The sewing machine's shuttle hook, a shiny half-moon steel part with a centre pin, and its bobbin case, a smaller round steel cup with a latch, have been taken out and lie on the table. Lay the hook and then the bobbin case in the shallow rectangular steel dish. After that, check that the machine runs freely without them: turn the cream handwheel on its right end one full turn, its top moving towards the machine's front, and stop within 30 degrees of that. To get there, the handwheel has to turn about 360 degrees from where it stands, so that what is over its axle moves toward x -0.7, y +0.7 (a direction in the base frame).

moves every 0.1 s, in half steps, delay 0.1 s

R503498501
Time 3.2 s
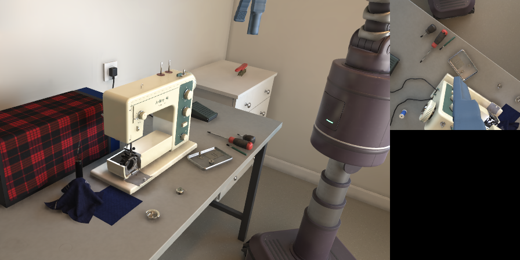C526 R553539519501600500525500403116e602435536

R502500499
R502508499e499512498
R502518499e500524500
R501528502e500534500
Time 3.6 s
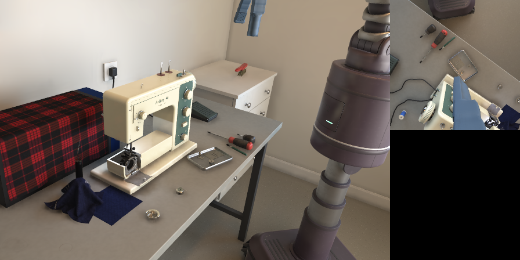C526 R553541519501600500525500403116e602436536

R503536501e500540500
R502546499e498546501
R502550499e496546500
R502542499e497542499
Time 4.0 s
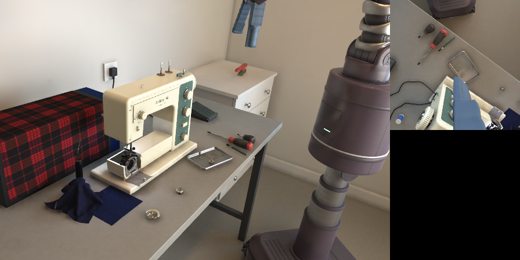C526 R553550519501600500525500403116e602445536

R503536501e500540500
R503536501e500540500
R503538501e500542500
R502540499e500542500
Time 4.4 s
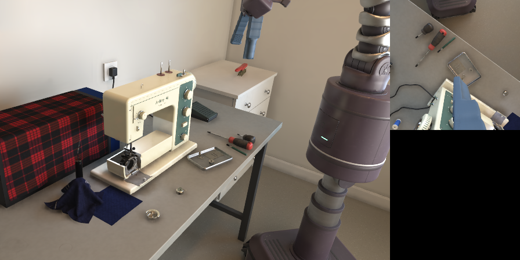C526 R553559519501600500525500403116e602454536

R502536499e500540500
R502536499e500540500
R503534501e500540500
R503538501e500542500
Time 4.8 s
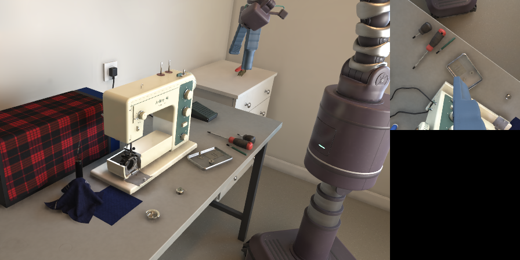C526 R553569519501600500525500403116e602463536

R502538499e499542498
R502540499e499544498
R502542499e500544500
R503538501e500542500
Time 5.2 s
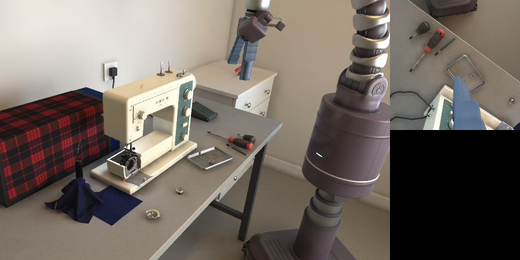C526 R553577519501600500525500403116e602472536

R503538501e500542500
R503536501e500542500
R502528499e502538499
R502516499e502526499
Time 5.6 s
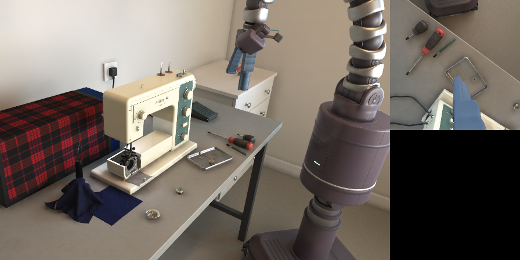C526 R553587519501600500525500403116e602482536

R502506499e500512500
hold
hold
hold
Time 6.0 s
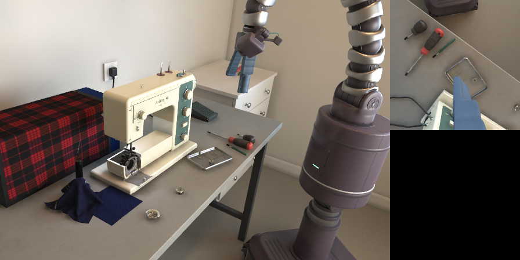C526 R553589519501600500525500403116e602485536

R490502482497498503500
R477508462493496509500
R464516441491494519500
R456520428490492526500
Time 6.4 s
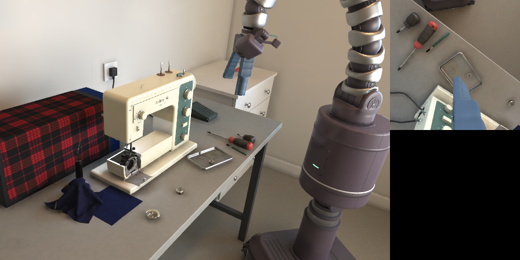C526 R551590515498600498526499404116e601486535

R452524418490490533500
R452524418489490535495
R449522417490488533500
R451526417492488527485
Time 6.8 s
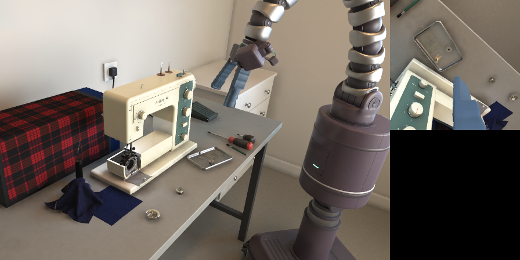C526 R539595498477597491533499406114e602488527

R450528415495486519500
R450526413497484514479
R450526413498482510500
R452528414499482507473
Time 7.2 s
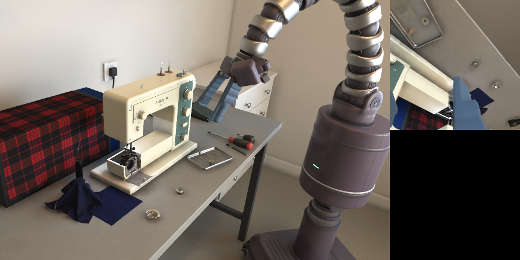C526 R526602477465593485545503411081e597495514

R450526415499482509500
R454530413499482509478
R453526416499482509500
R454532418499482507490
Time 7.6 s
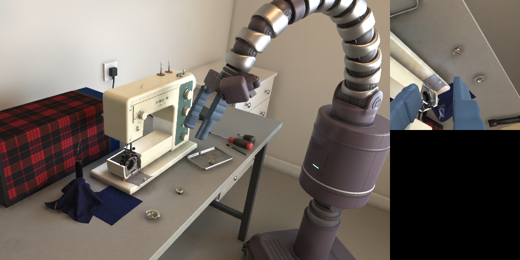C526 R516608461464592482555505417052e587505501

R450532415496482506500
R450534415493482505500
R454536418484482503500
R459538424475484498500
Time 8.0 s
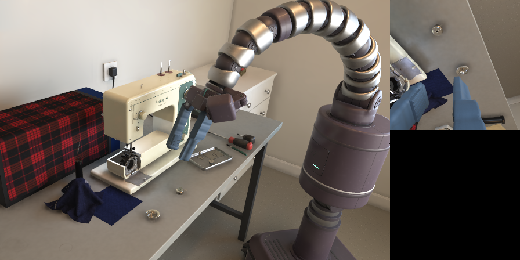C526 R504616439466590473567503426042e578519489

R463540435471484497500
R468542440467484499500
R473552446465486500500
R475556452466488502500
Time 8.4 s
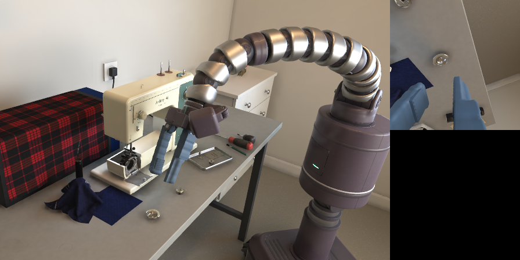C526 R496626424474583451575486436042e569539485

R484554468473490503500
R493542488480494504500
R499522498
R503506501496500500500
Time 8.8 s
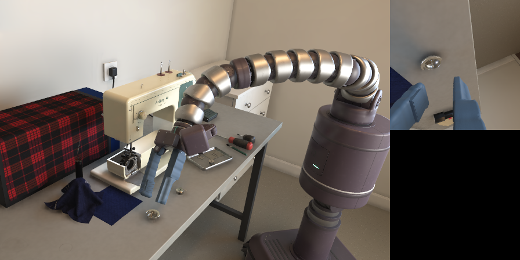C526 R492636418477574437580477444042e563557487

hold
hold
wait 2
R502496504
R503494503
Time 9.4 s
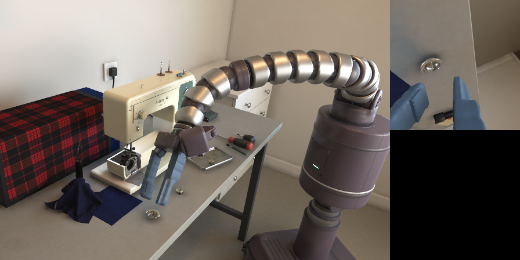C526 R493637418477573435580476444042e562558487

R503494503
hold
hold
R484506494500500500491
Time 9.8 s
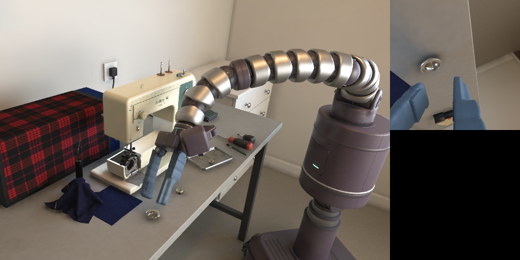C526 R493637418477573435580476444042e563558488

R470516485498500501478
R462524477498498501500
R464528476498498501497
R477534482e465560511
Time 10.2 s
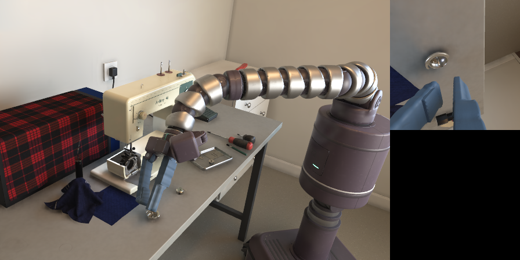C526 R486642415478574436580476445018e558569485

R487534490
R499520503
R511512510
R519504520502502499500
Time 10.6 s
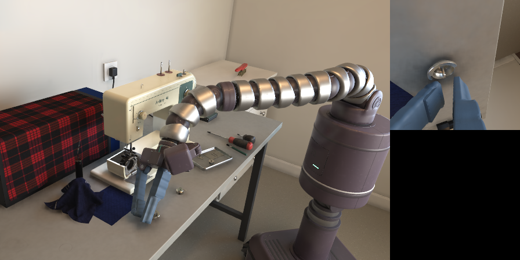C526 R484648412478573435580476445017e554579486

R525496524503502497500
R536498528507500495500e505444511
R542498532509498492500
R547498539511500491500
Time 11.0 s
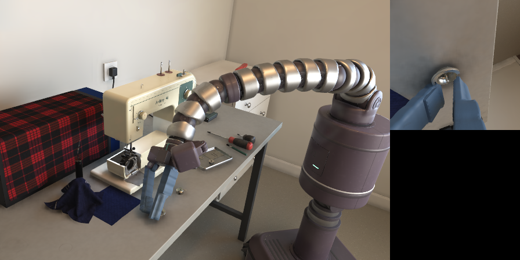C526 R490650418479575437579475444017e556568488

R550498540511500491500
R549496538509500492500
R548498540511500491500
R550500540512498488500
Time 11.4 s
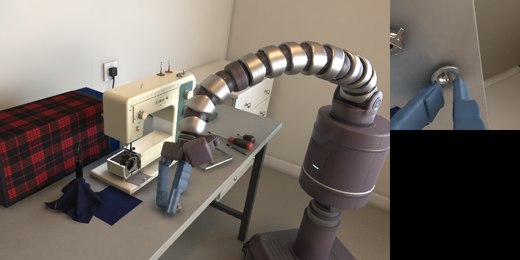C526 R501650426483580442577474442017e559556491

R547498539510500489500
R544500536509500492500
R537494530508500492500
R518478516
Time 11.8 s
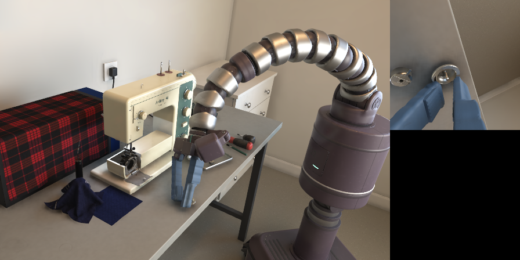C526 R511650434488585448575473440017e562548495

R499460503504498498524
R495460498508488503500
R500472500512478508500
R503480503514474512500
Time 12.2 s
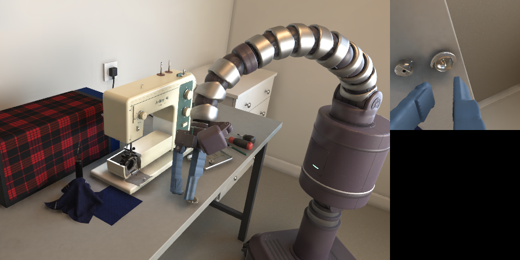C526 R512644435490587451577476441032e563542495

R502484506514470513500
R502486506514468513500
R503488507516468513500
R506488508516468511500
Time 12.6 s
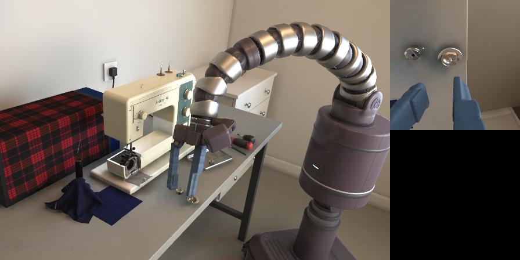C526 R512641436492591460592491461041e563539491

R505490511516468511500
R507496510515468509500
R507498510517468508500
R505496511517468508500
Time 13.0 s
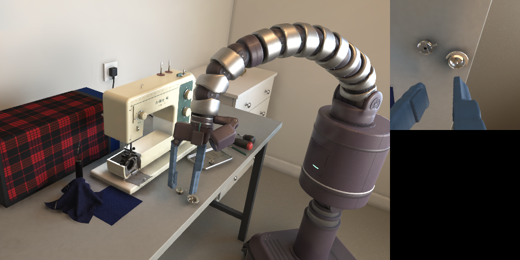C526 R513640438493595469599502484041e564538488

R505496511514468507500
R507500512515468504500
R506500513515466504500
R504498509515466504500
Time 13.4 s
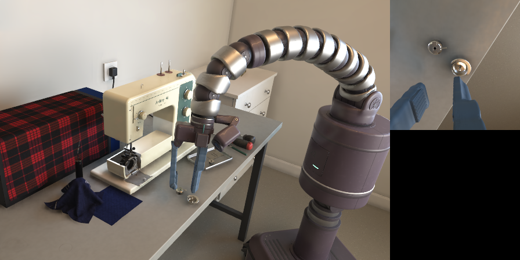C526 R514640440495598479599508510041e564539484

R504496509515466504500
R505498511514466503500
R506498513513466501500
R505496511513466501500
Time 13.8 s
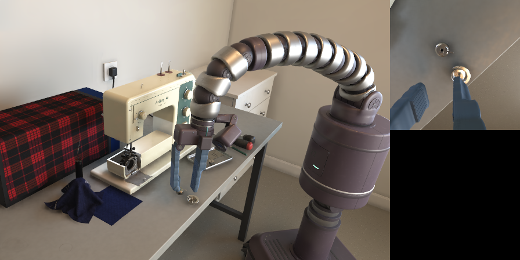C526 R515640443496599489593507537041e564542480

R506498513515468500500
R507500512514466498500
R506496513513466499500
R506496513513466499500
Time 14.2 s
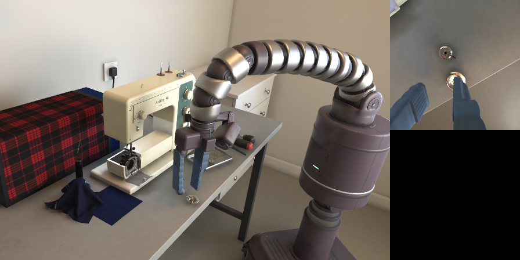C526 R515641445498600500580502560041e563546478

R506496515514466496500e496536480
R507498517515466496500e499540477
R506494515514468496500e502532473
R506498513511474495500e502536475
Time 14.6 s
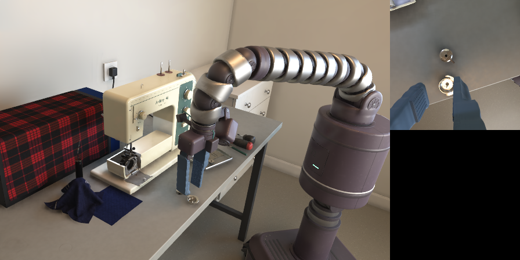C526 R516640447499600508564494577041e563551474

R504502509507482497500e498538481
R502502506506490498500e503534486
hold
hold
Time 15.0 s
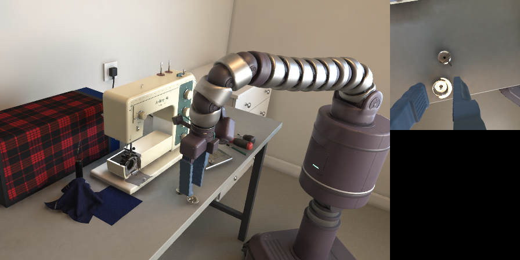C526 R517641449501599514551488585041e564556471

hold
hold
hold
R503498503500508500500
R505502502500518500500
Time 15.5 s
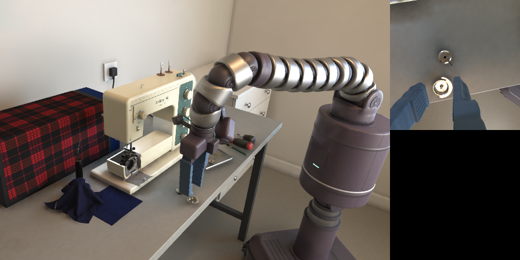C526 R517641449500599514551488585041e564556470

R508506503500526500500
R508510503500532500500
R505506502499528503500e499524492
R506506504500520500500e502514495
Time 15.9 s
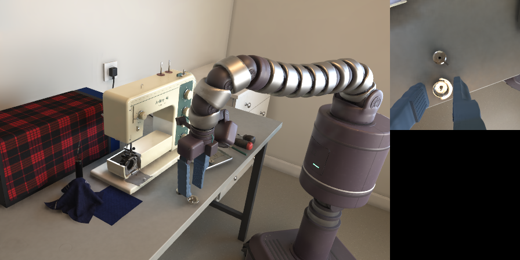C526 R517642449503599514566488574041e563561469

R509510505500512500500
R503522501
R503528503
R502520504
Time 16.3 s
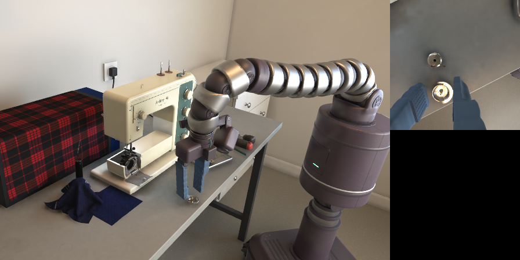C526 R518646449504599513574488567041e564561468

R500512500
R500510500
R501508502
R501506502
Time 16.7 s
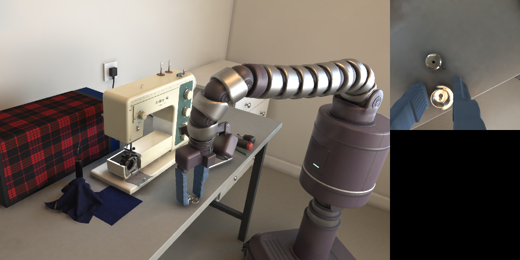C526 R518651449504599513574488567041e564562468

R501506502
R503506503
R504506505
hold
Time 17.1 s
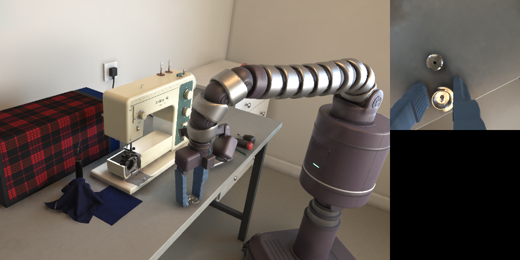C526 R518652449503599513574489567040e564562468

R504506505501500497495
hold
hold
R504506505
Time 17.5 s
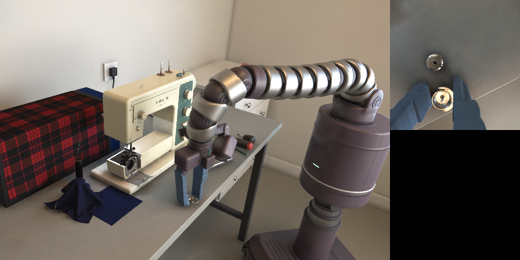C526 R518652449504599512574489567036e563563469

R504506505503500501489
hold
hold
hold
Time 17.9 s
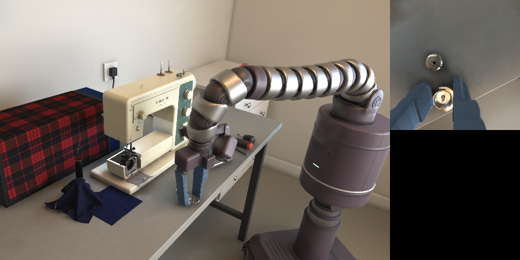C526 R518652449504599513574489567034e563564468

hold
hold
R502486504500500500500
R502466506
R500462511498502505500
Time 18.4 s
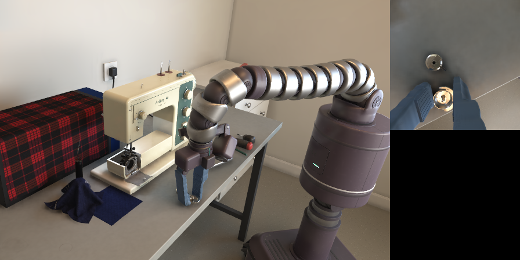C526 R518651449504599513574488567033e563563468

R507474517496504506500e515430509
R507480517494504507500e517436514
R509480516494502507500e516444517
R508478518494502507500
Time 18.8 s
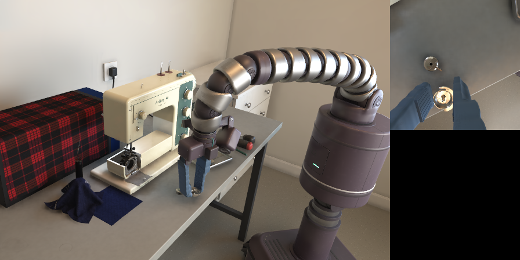C526 R519646451501599511575492566033e566549471

R508478518494504507500
R507480517495504504500
R507482521494504507500
R509484531490506511500
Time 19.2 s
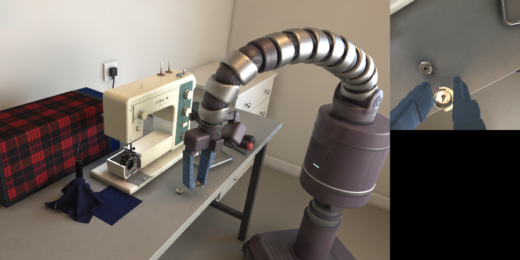C526 R520642455496600506577499564033e569538476

R514486538487506514500
R517482539487508514500
R519482544487510514500
R521484554485512515500
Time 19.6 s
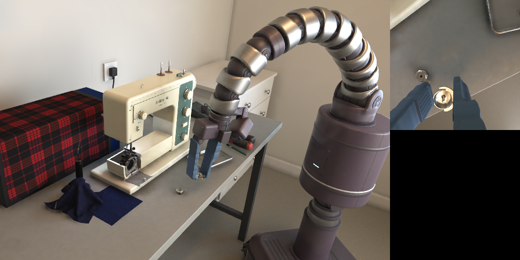C526 R523640462485599498579513559033e575526486

R526484565485516515500
R534482579487522510500
R541484591494526501500
R544488597502528488500
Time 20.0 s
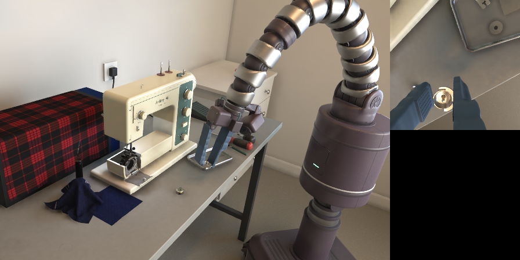C526 R529637476472596490584529547033e583516501

R541490591509526476500
R538494584513522470500
R539500581517518469500
R542506582517516469500
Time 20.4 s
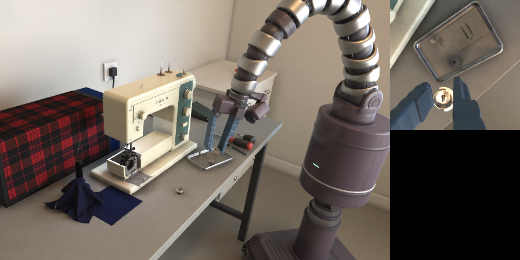C526 R537635493481598496593519532033e584511513

R537514576514514472500
R525524553511512480500
R515528530508508488500
R507516512
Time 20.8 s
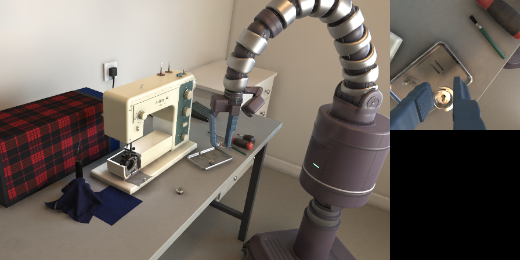C526 R545639511503600506598495520033e577515518

R503502503
hold
hold
hold
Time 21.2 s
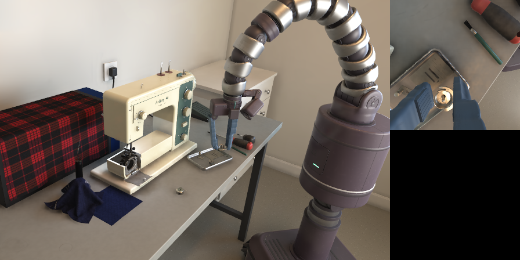C526 R546641512506600508598493519033e576517517

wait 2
R499498498
hold
R502496499
hold
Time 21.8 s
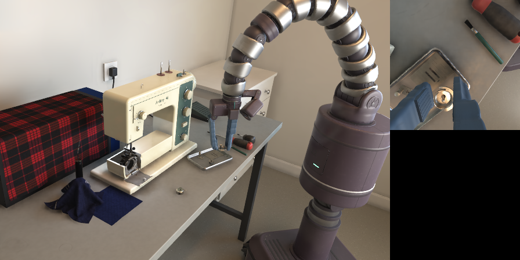C526 R546642512506599508598493519033e576517517

hold
R492502497
R482508493499500498500
R482516494
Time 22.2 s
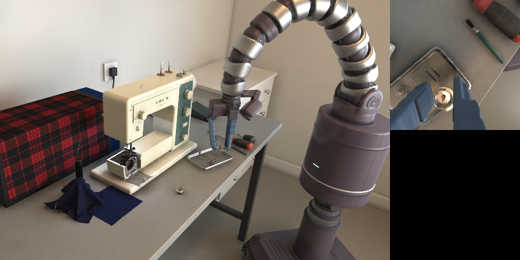C526 R545642512506599508598492519033e575517517

R495524498
R504526500501498502500
R504522500
R503518501
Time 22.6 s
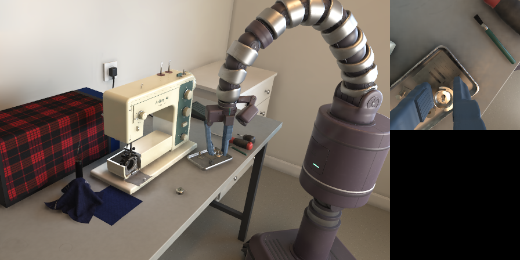C526 R543648511507599509598492520033e572522516

R501514502
R501508502
R500504500
hold
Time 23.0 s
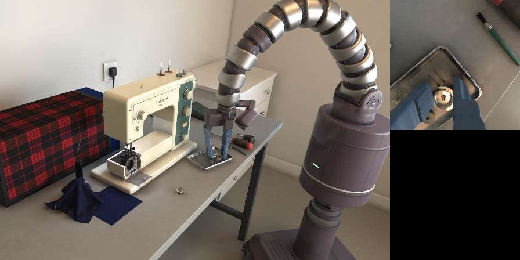C526 R543651511506599508598492520033e571525515

hold
R503496501
hold
R501494502
R500492500500500500510
R504492500500500500505
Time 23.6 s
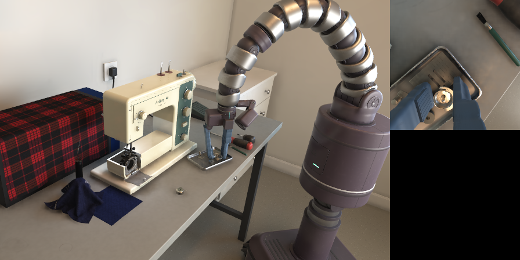C526 R543651511506599508598492520033e571525515

R507490501
R504474500
R499460498500502500500
R490456487497512508500
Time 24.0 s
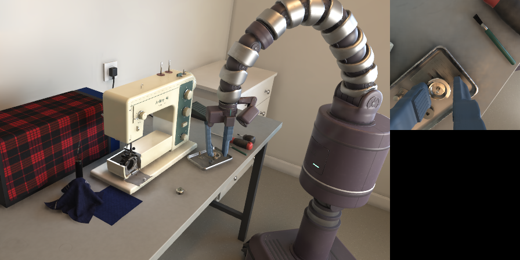C526 R544647511506599508598492520038e572522516

R482458473493520514500
R476466465490524517500
R471478458489526520500
R468486457487528521500
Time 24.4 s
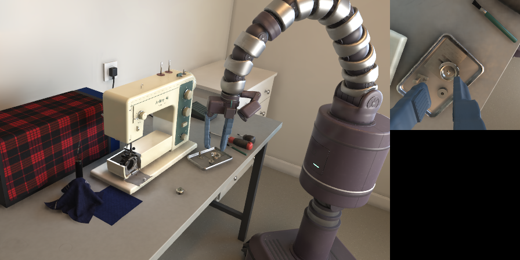C526 R539639505496600503600504504038e577516516

R472488460485528520500
R475490463484528518500
R475490463484528518500
R473488464483528516500
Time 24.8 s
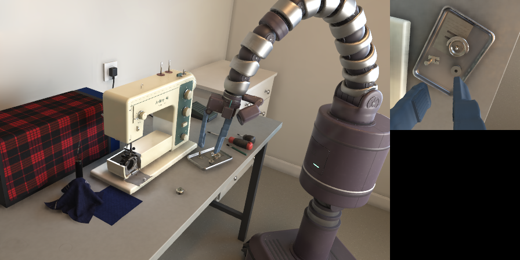C526 R533638496482598496597517481038e580514512

R479490466483530512497
R479490466484530509500
R479492466483532507497
R477490466483532505500
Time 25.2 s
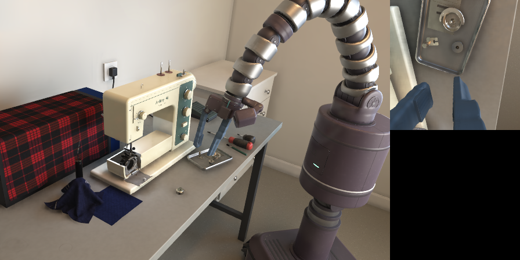C526 R528636489473596491589521461035e583514508

R479490467485532504500
R481492467484532503500
R481492467484532498497
R480492469485532496500e493510475
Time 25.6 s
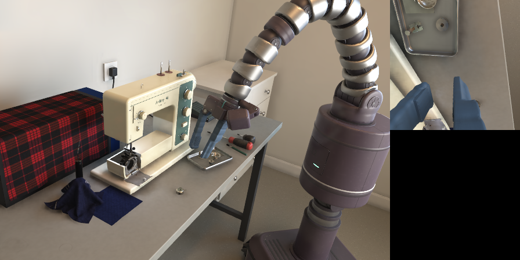C526 R522635480467594487574516434032e583515504

R478492468485532496500
R479494467485532496500
R481492467485532496500
R479490466485532496500
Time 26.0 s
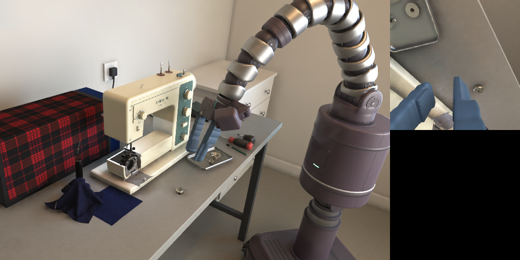C526 R517634473468594486555506417032e581518498

R478492464484532494500
R477492462484532494500
R476494460484530494500
R475496456484530494500
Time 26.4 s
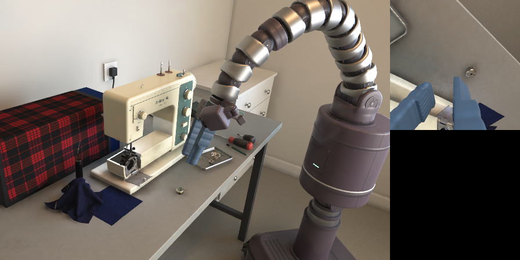C526 R512633465469594484532494405032e579520493

R468494451482532494500
R469504448481532495500
R468514451481528497500
R476522465484522498500
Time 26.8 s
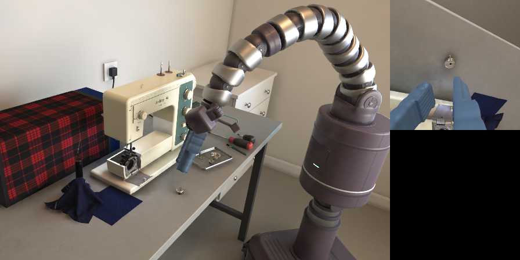C526 R506633455469593481511484402032e574526490

R488524481487516501500
R498516496494508501500
hold
R501496502
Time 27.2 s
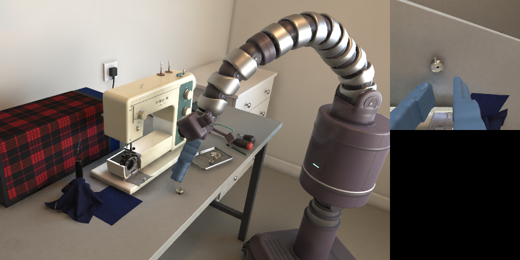C526 R502638450468592478498476403032e571532489

hold
R503500501
R504516505498502501500
R507534506
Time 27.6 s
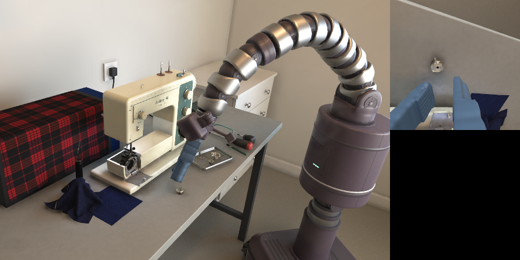C526 R502639450467592478498475403032e571533489

R506538504
R500530500
R498520501
R501514502501500502500
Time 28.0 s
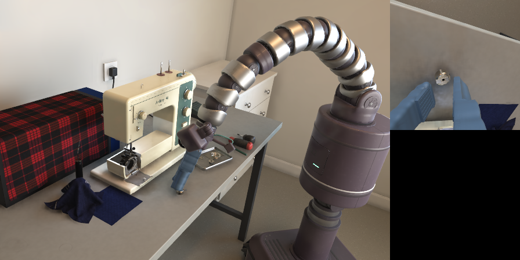C526 R503648450467592477497475403032e570538488

R503510503
R503508501
R503508501
R501508502
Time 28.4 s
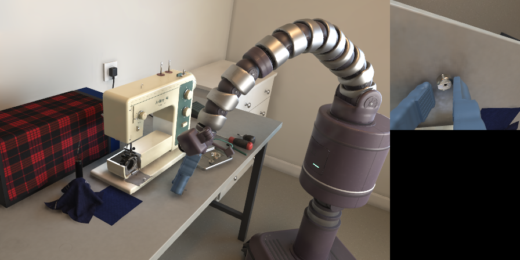C526 R503650450467592478497475403031e569540488

R503508501
R502508499498500501495
hold
hold
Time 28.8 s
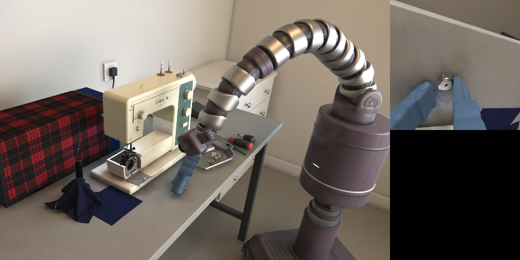C526 R503651451466592478497476403029e569540488

hold
R501502497497500499491
hold
R502502499498500501500
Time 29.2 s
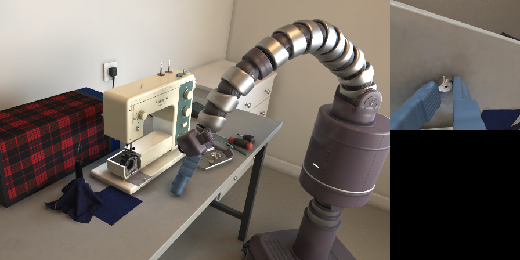C526 R503651451467592478497476403023e569541488

hold
R502500499500500500493
R502500499500500500504
hold
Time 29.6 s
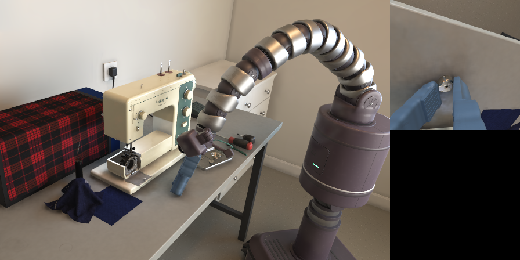C526 R503651451467592478497476403022e569541488

hold
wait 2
R502480499
R504458505
R515442530501498502500
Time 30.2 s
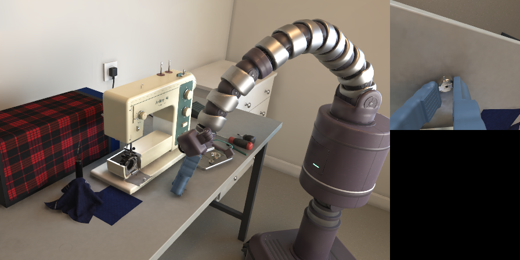C526 R503650450466592478497475403022e570540488

R528440560503496503500
R542454582507496501500
R547470595509496501500
R551482602508494499500
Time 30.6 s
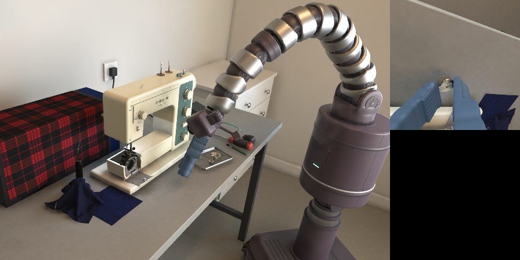C526 R507640459465591477500475403022e575526494

R547482599507494497500
R548490601507494495500
R545498594505494496500
R534518568503496497500
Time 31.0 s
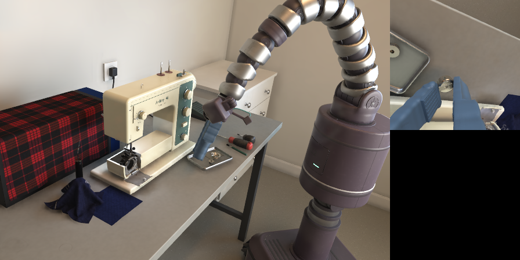C526 R520636482466592478505478403022e580517511

R521530539503498497500
R507520517
R502504506
hold
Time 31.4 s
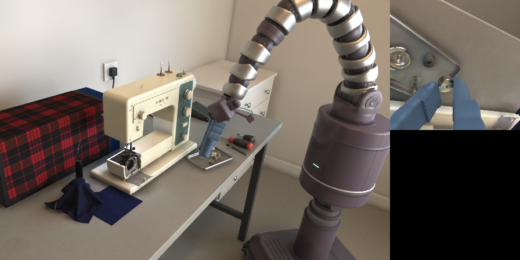C526 R524641491469592478507479402022e579518520

hold
R501496502496496506500
R500496500493494509500
R503496501492496512500
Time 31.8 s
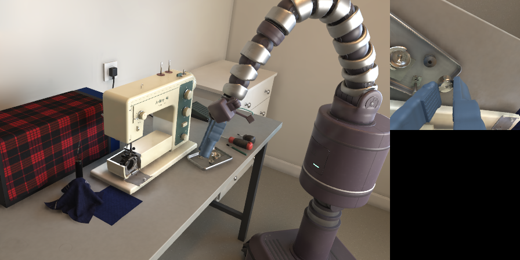C526 R524641492468592478508479402022e579519521

R504500498494496511500
R501510497497498508500
R502524499
R503524501
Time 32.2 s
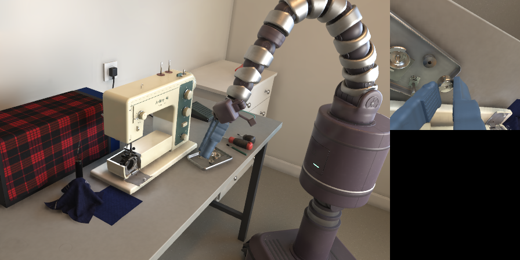C526 R525642491462588472513475404022e579522529

R503520501
R504516500
R504514500
R503508501
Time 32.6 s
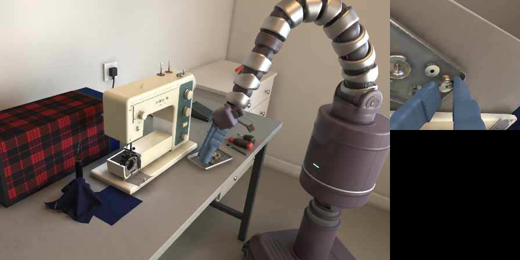C526 R524647491461588472514475404022e577526530

R500504500
hold
R503498501
hold
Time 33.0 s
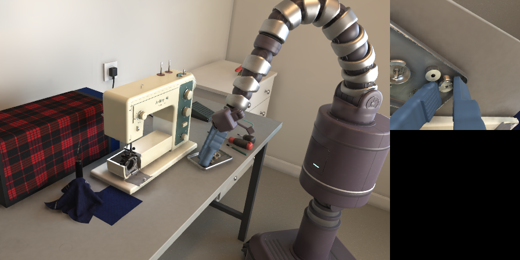C526 R524649491462588472514475404022e576528530

hold
R500500500
hold
hold
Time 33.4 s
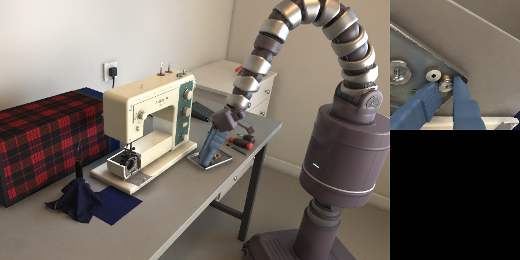C526 R525649491461588472513475404022e576528530

R502496499500500500510
R504494498500500500504
R503490497
R501478497
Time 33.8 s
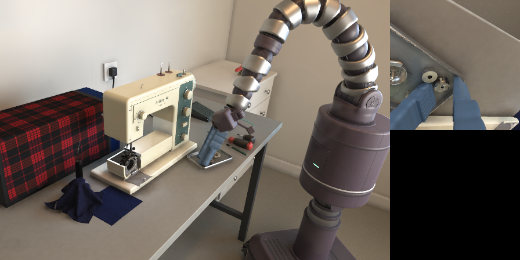C526 R524649491461588472513475404030e576527529

R503458501
R509440516504496500500
R513428531512494502500
R519424550520492500500
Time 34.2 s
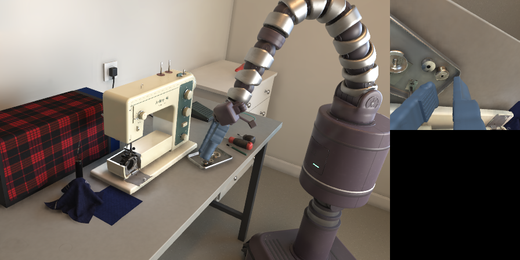C526 R525641492462588473514477404026e580520529

R524428566526486500518
R524432570527482502500
R523438569529480501540e547448482
R520440561526476500540e543454488
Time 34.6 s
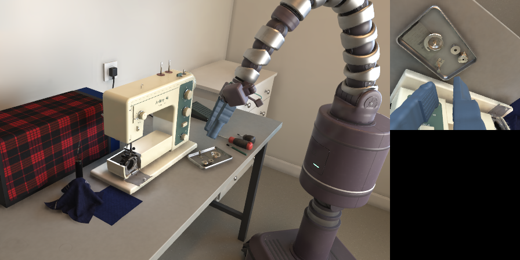C526 R530626506462591484524493403026e592505527

R516442558524472501540
R514444553522472501540
R509442551522472501540
R507444547522472499540
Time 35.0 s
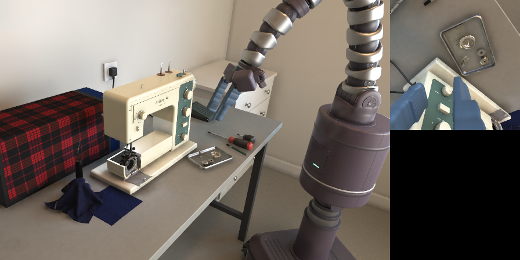C526 R534616517463592492540508409043e601496528

R505442546522472499540
R502440540524474501524
R498438536526474500500
R487436530527476497500
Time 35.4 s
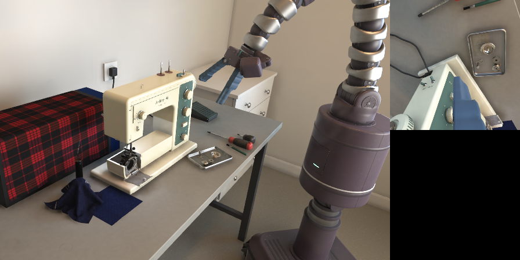C526 R535604527463593498559522422115e608489531

R473434524529478496500
R458446514530480498500
R444456507530482498500
R451482508524488496500
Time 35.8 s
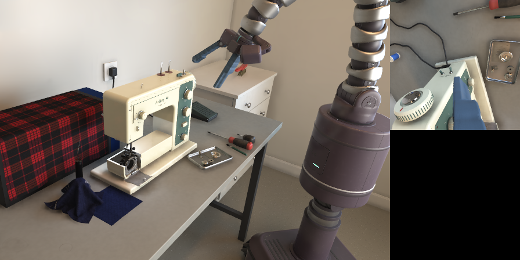C526 R529589534463592512573537442116e608485526

R463498509517492499500
R479504507509494501500
R494498502
hold
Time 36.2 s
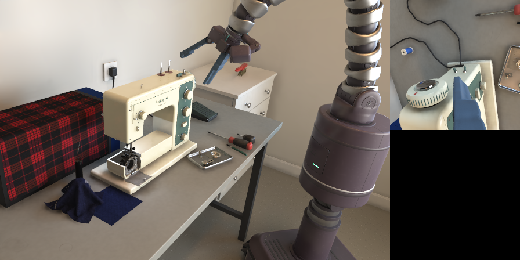C526 R521588535465591522577541452116e600488521

hold
R493504503
R481514506
R475528507
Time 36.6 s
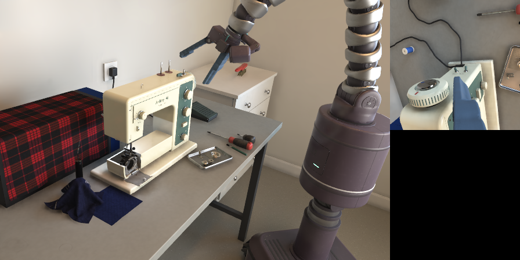C526 R520588536464591522578542453116e600488521

R476534506
R482530508
R486520508
R488508507
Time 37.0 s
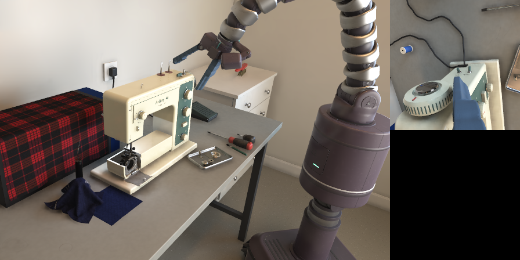C526 R514595537464591522578542453116e593493522

R490502507
R491512508
R485526511
R480540513
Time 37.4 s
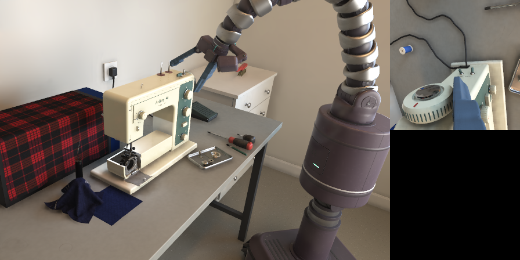C526 R512598538464591522578542453116e590495523

R476548515
R478544514
R483532512
R491516508
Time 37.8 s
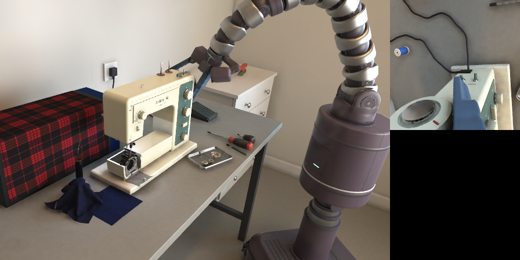C526 R508608541464591522578542453116e583502524

hold
hold
hold
R504498500
R511494495
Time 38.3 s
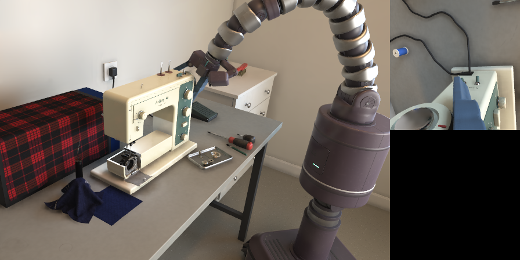C526 R506611542463590522577543453116e582504524

R521472489
R530446483
R529430481
R520432487e532464488
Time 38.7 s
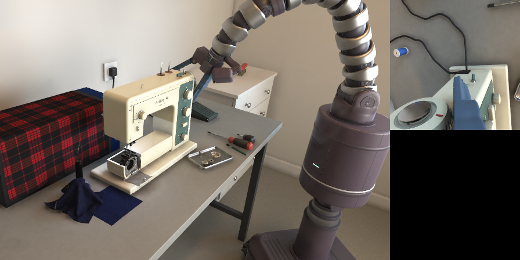C526 R509608540464591522577542453116e587500523

R507456497e514480492
R495482504e496496502
R490510507e483512505
R484526509e478520505
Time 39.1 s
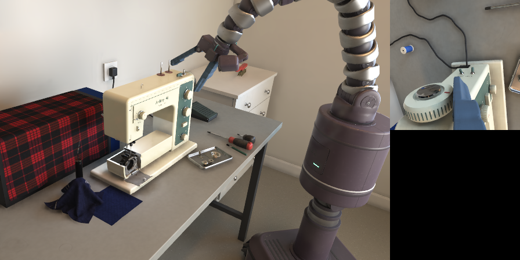C526 R512597538464591522578542453116e591495522

R480540513
R476546515
R478542514
R483534512
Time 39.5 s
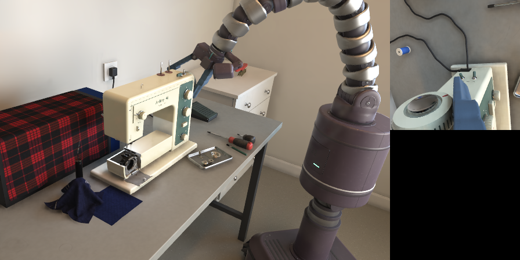C526 R509605540464591522578542453116e585500523

R495518504
R506502498
R521474489
R530448483
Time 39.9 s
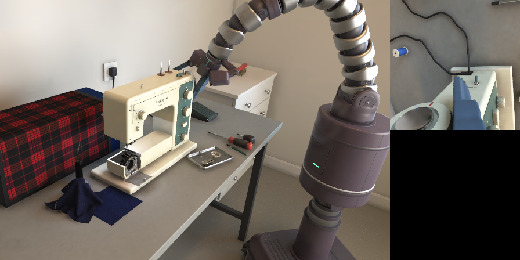C526 R507610541464591522577542453116e583503523

R528434484
R520434487
R507458497
R495482504
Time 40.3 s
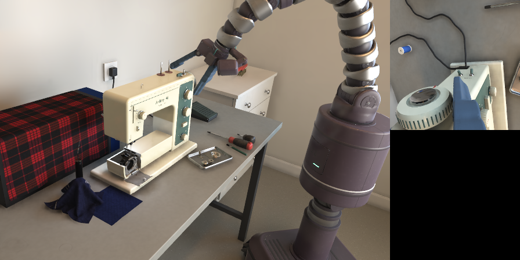C526 R513598538463590521577543453116e591495522

R488508507
R484526509
R478540514
R476546515
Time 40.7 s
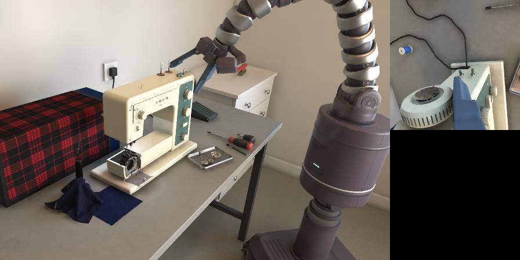C526 R511600539464591522578542453116e588497523

R478544514
R483534512
R495518504
R507500497
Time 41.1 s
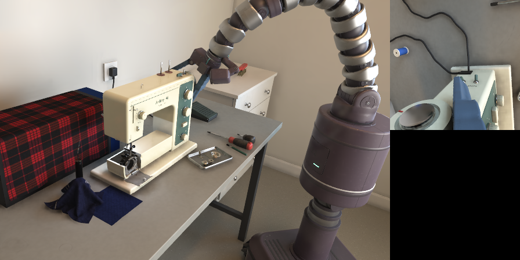C526 R507610541464591522578542453116e582503524

R521474489
R528450484
R526434484
R520436487
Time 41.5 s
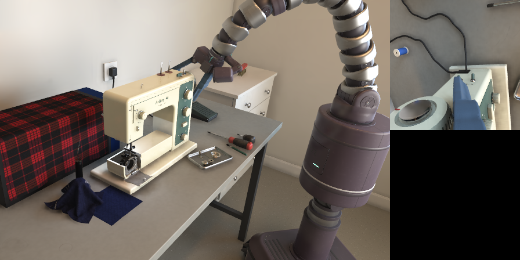C526 R510605540463591522577543453116e587499523

R509456496
R495482504
R488508507
R485526511
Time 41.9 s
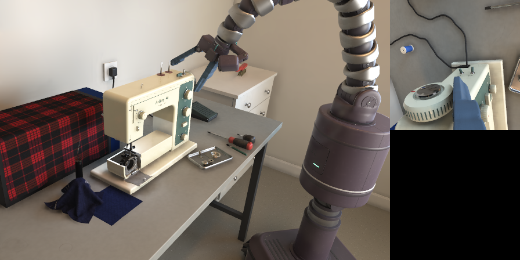C526 R512597538464591522578542453116e591494523

R480540513
R476548515
R478542514
R483532512
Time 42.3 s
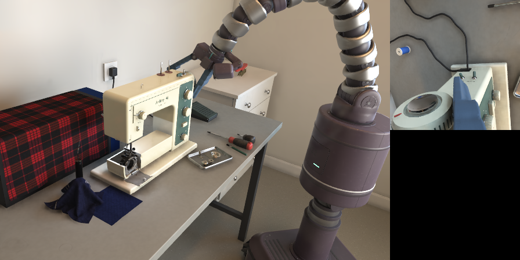C526 R509605540464591522578542453116e585500524

R491514508
R495502504
hold
hold
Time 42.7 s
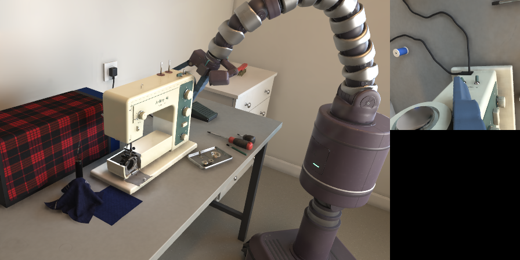C526 R507610542463590522577543453116e582504524

R504500498
R509500496
R517488495
R525468493
R536446493e541464489
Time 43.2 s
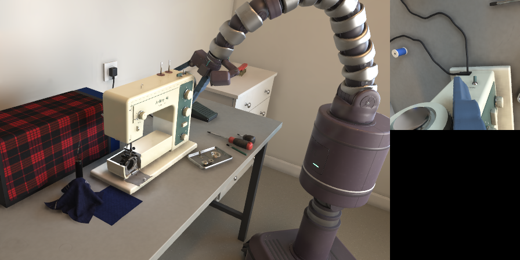C526 R508610541464591522577542453116e583503524

R546432491e554454490
R557428491
R561426491
R564432492
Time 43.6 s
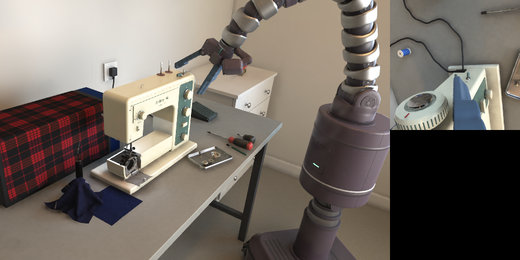C526 R518597539463590521577543453116e596493522

R561436491
R549448492
R531464496
R517482499
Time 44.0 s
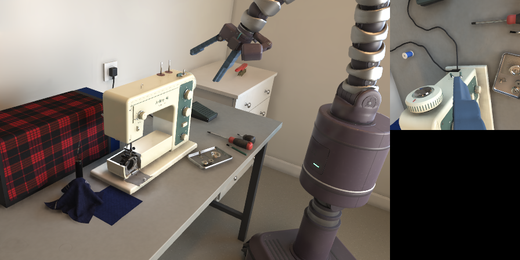C526 R530584537463590521577543453116e610483522

hold
hold
hold
hold
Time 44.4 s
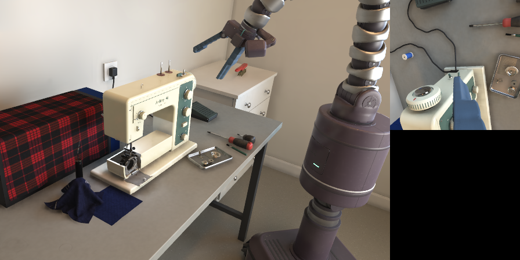C526 R532582537464591522577542453116e612482522

hold
hold
hold
hold
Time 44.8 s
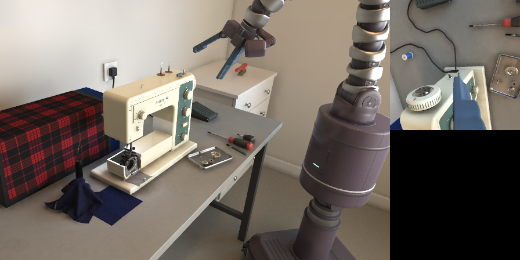C526 R532582537464591522577542453116e612482522

hold
hold
hold
hold
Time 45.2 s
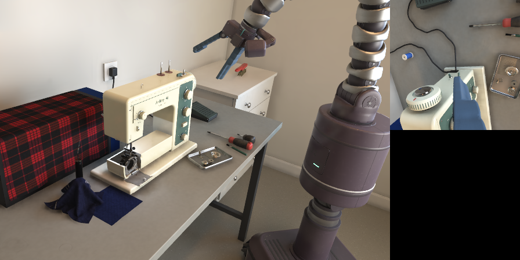C526 R532582537464591522577542453116e612482522

done
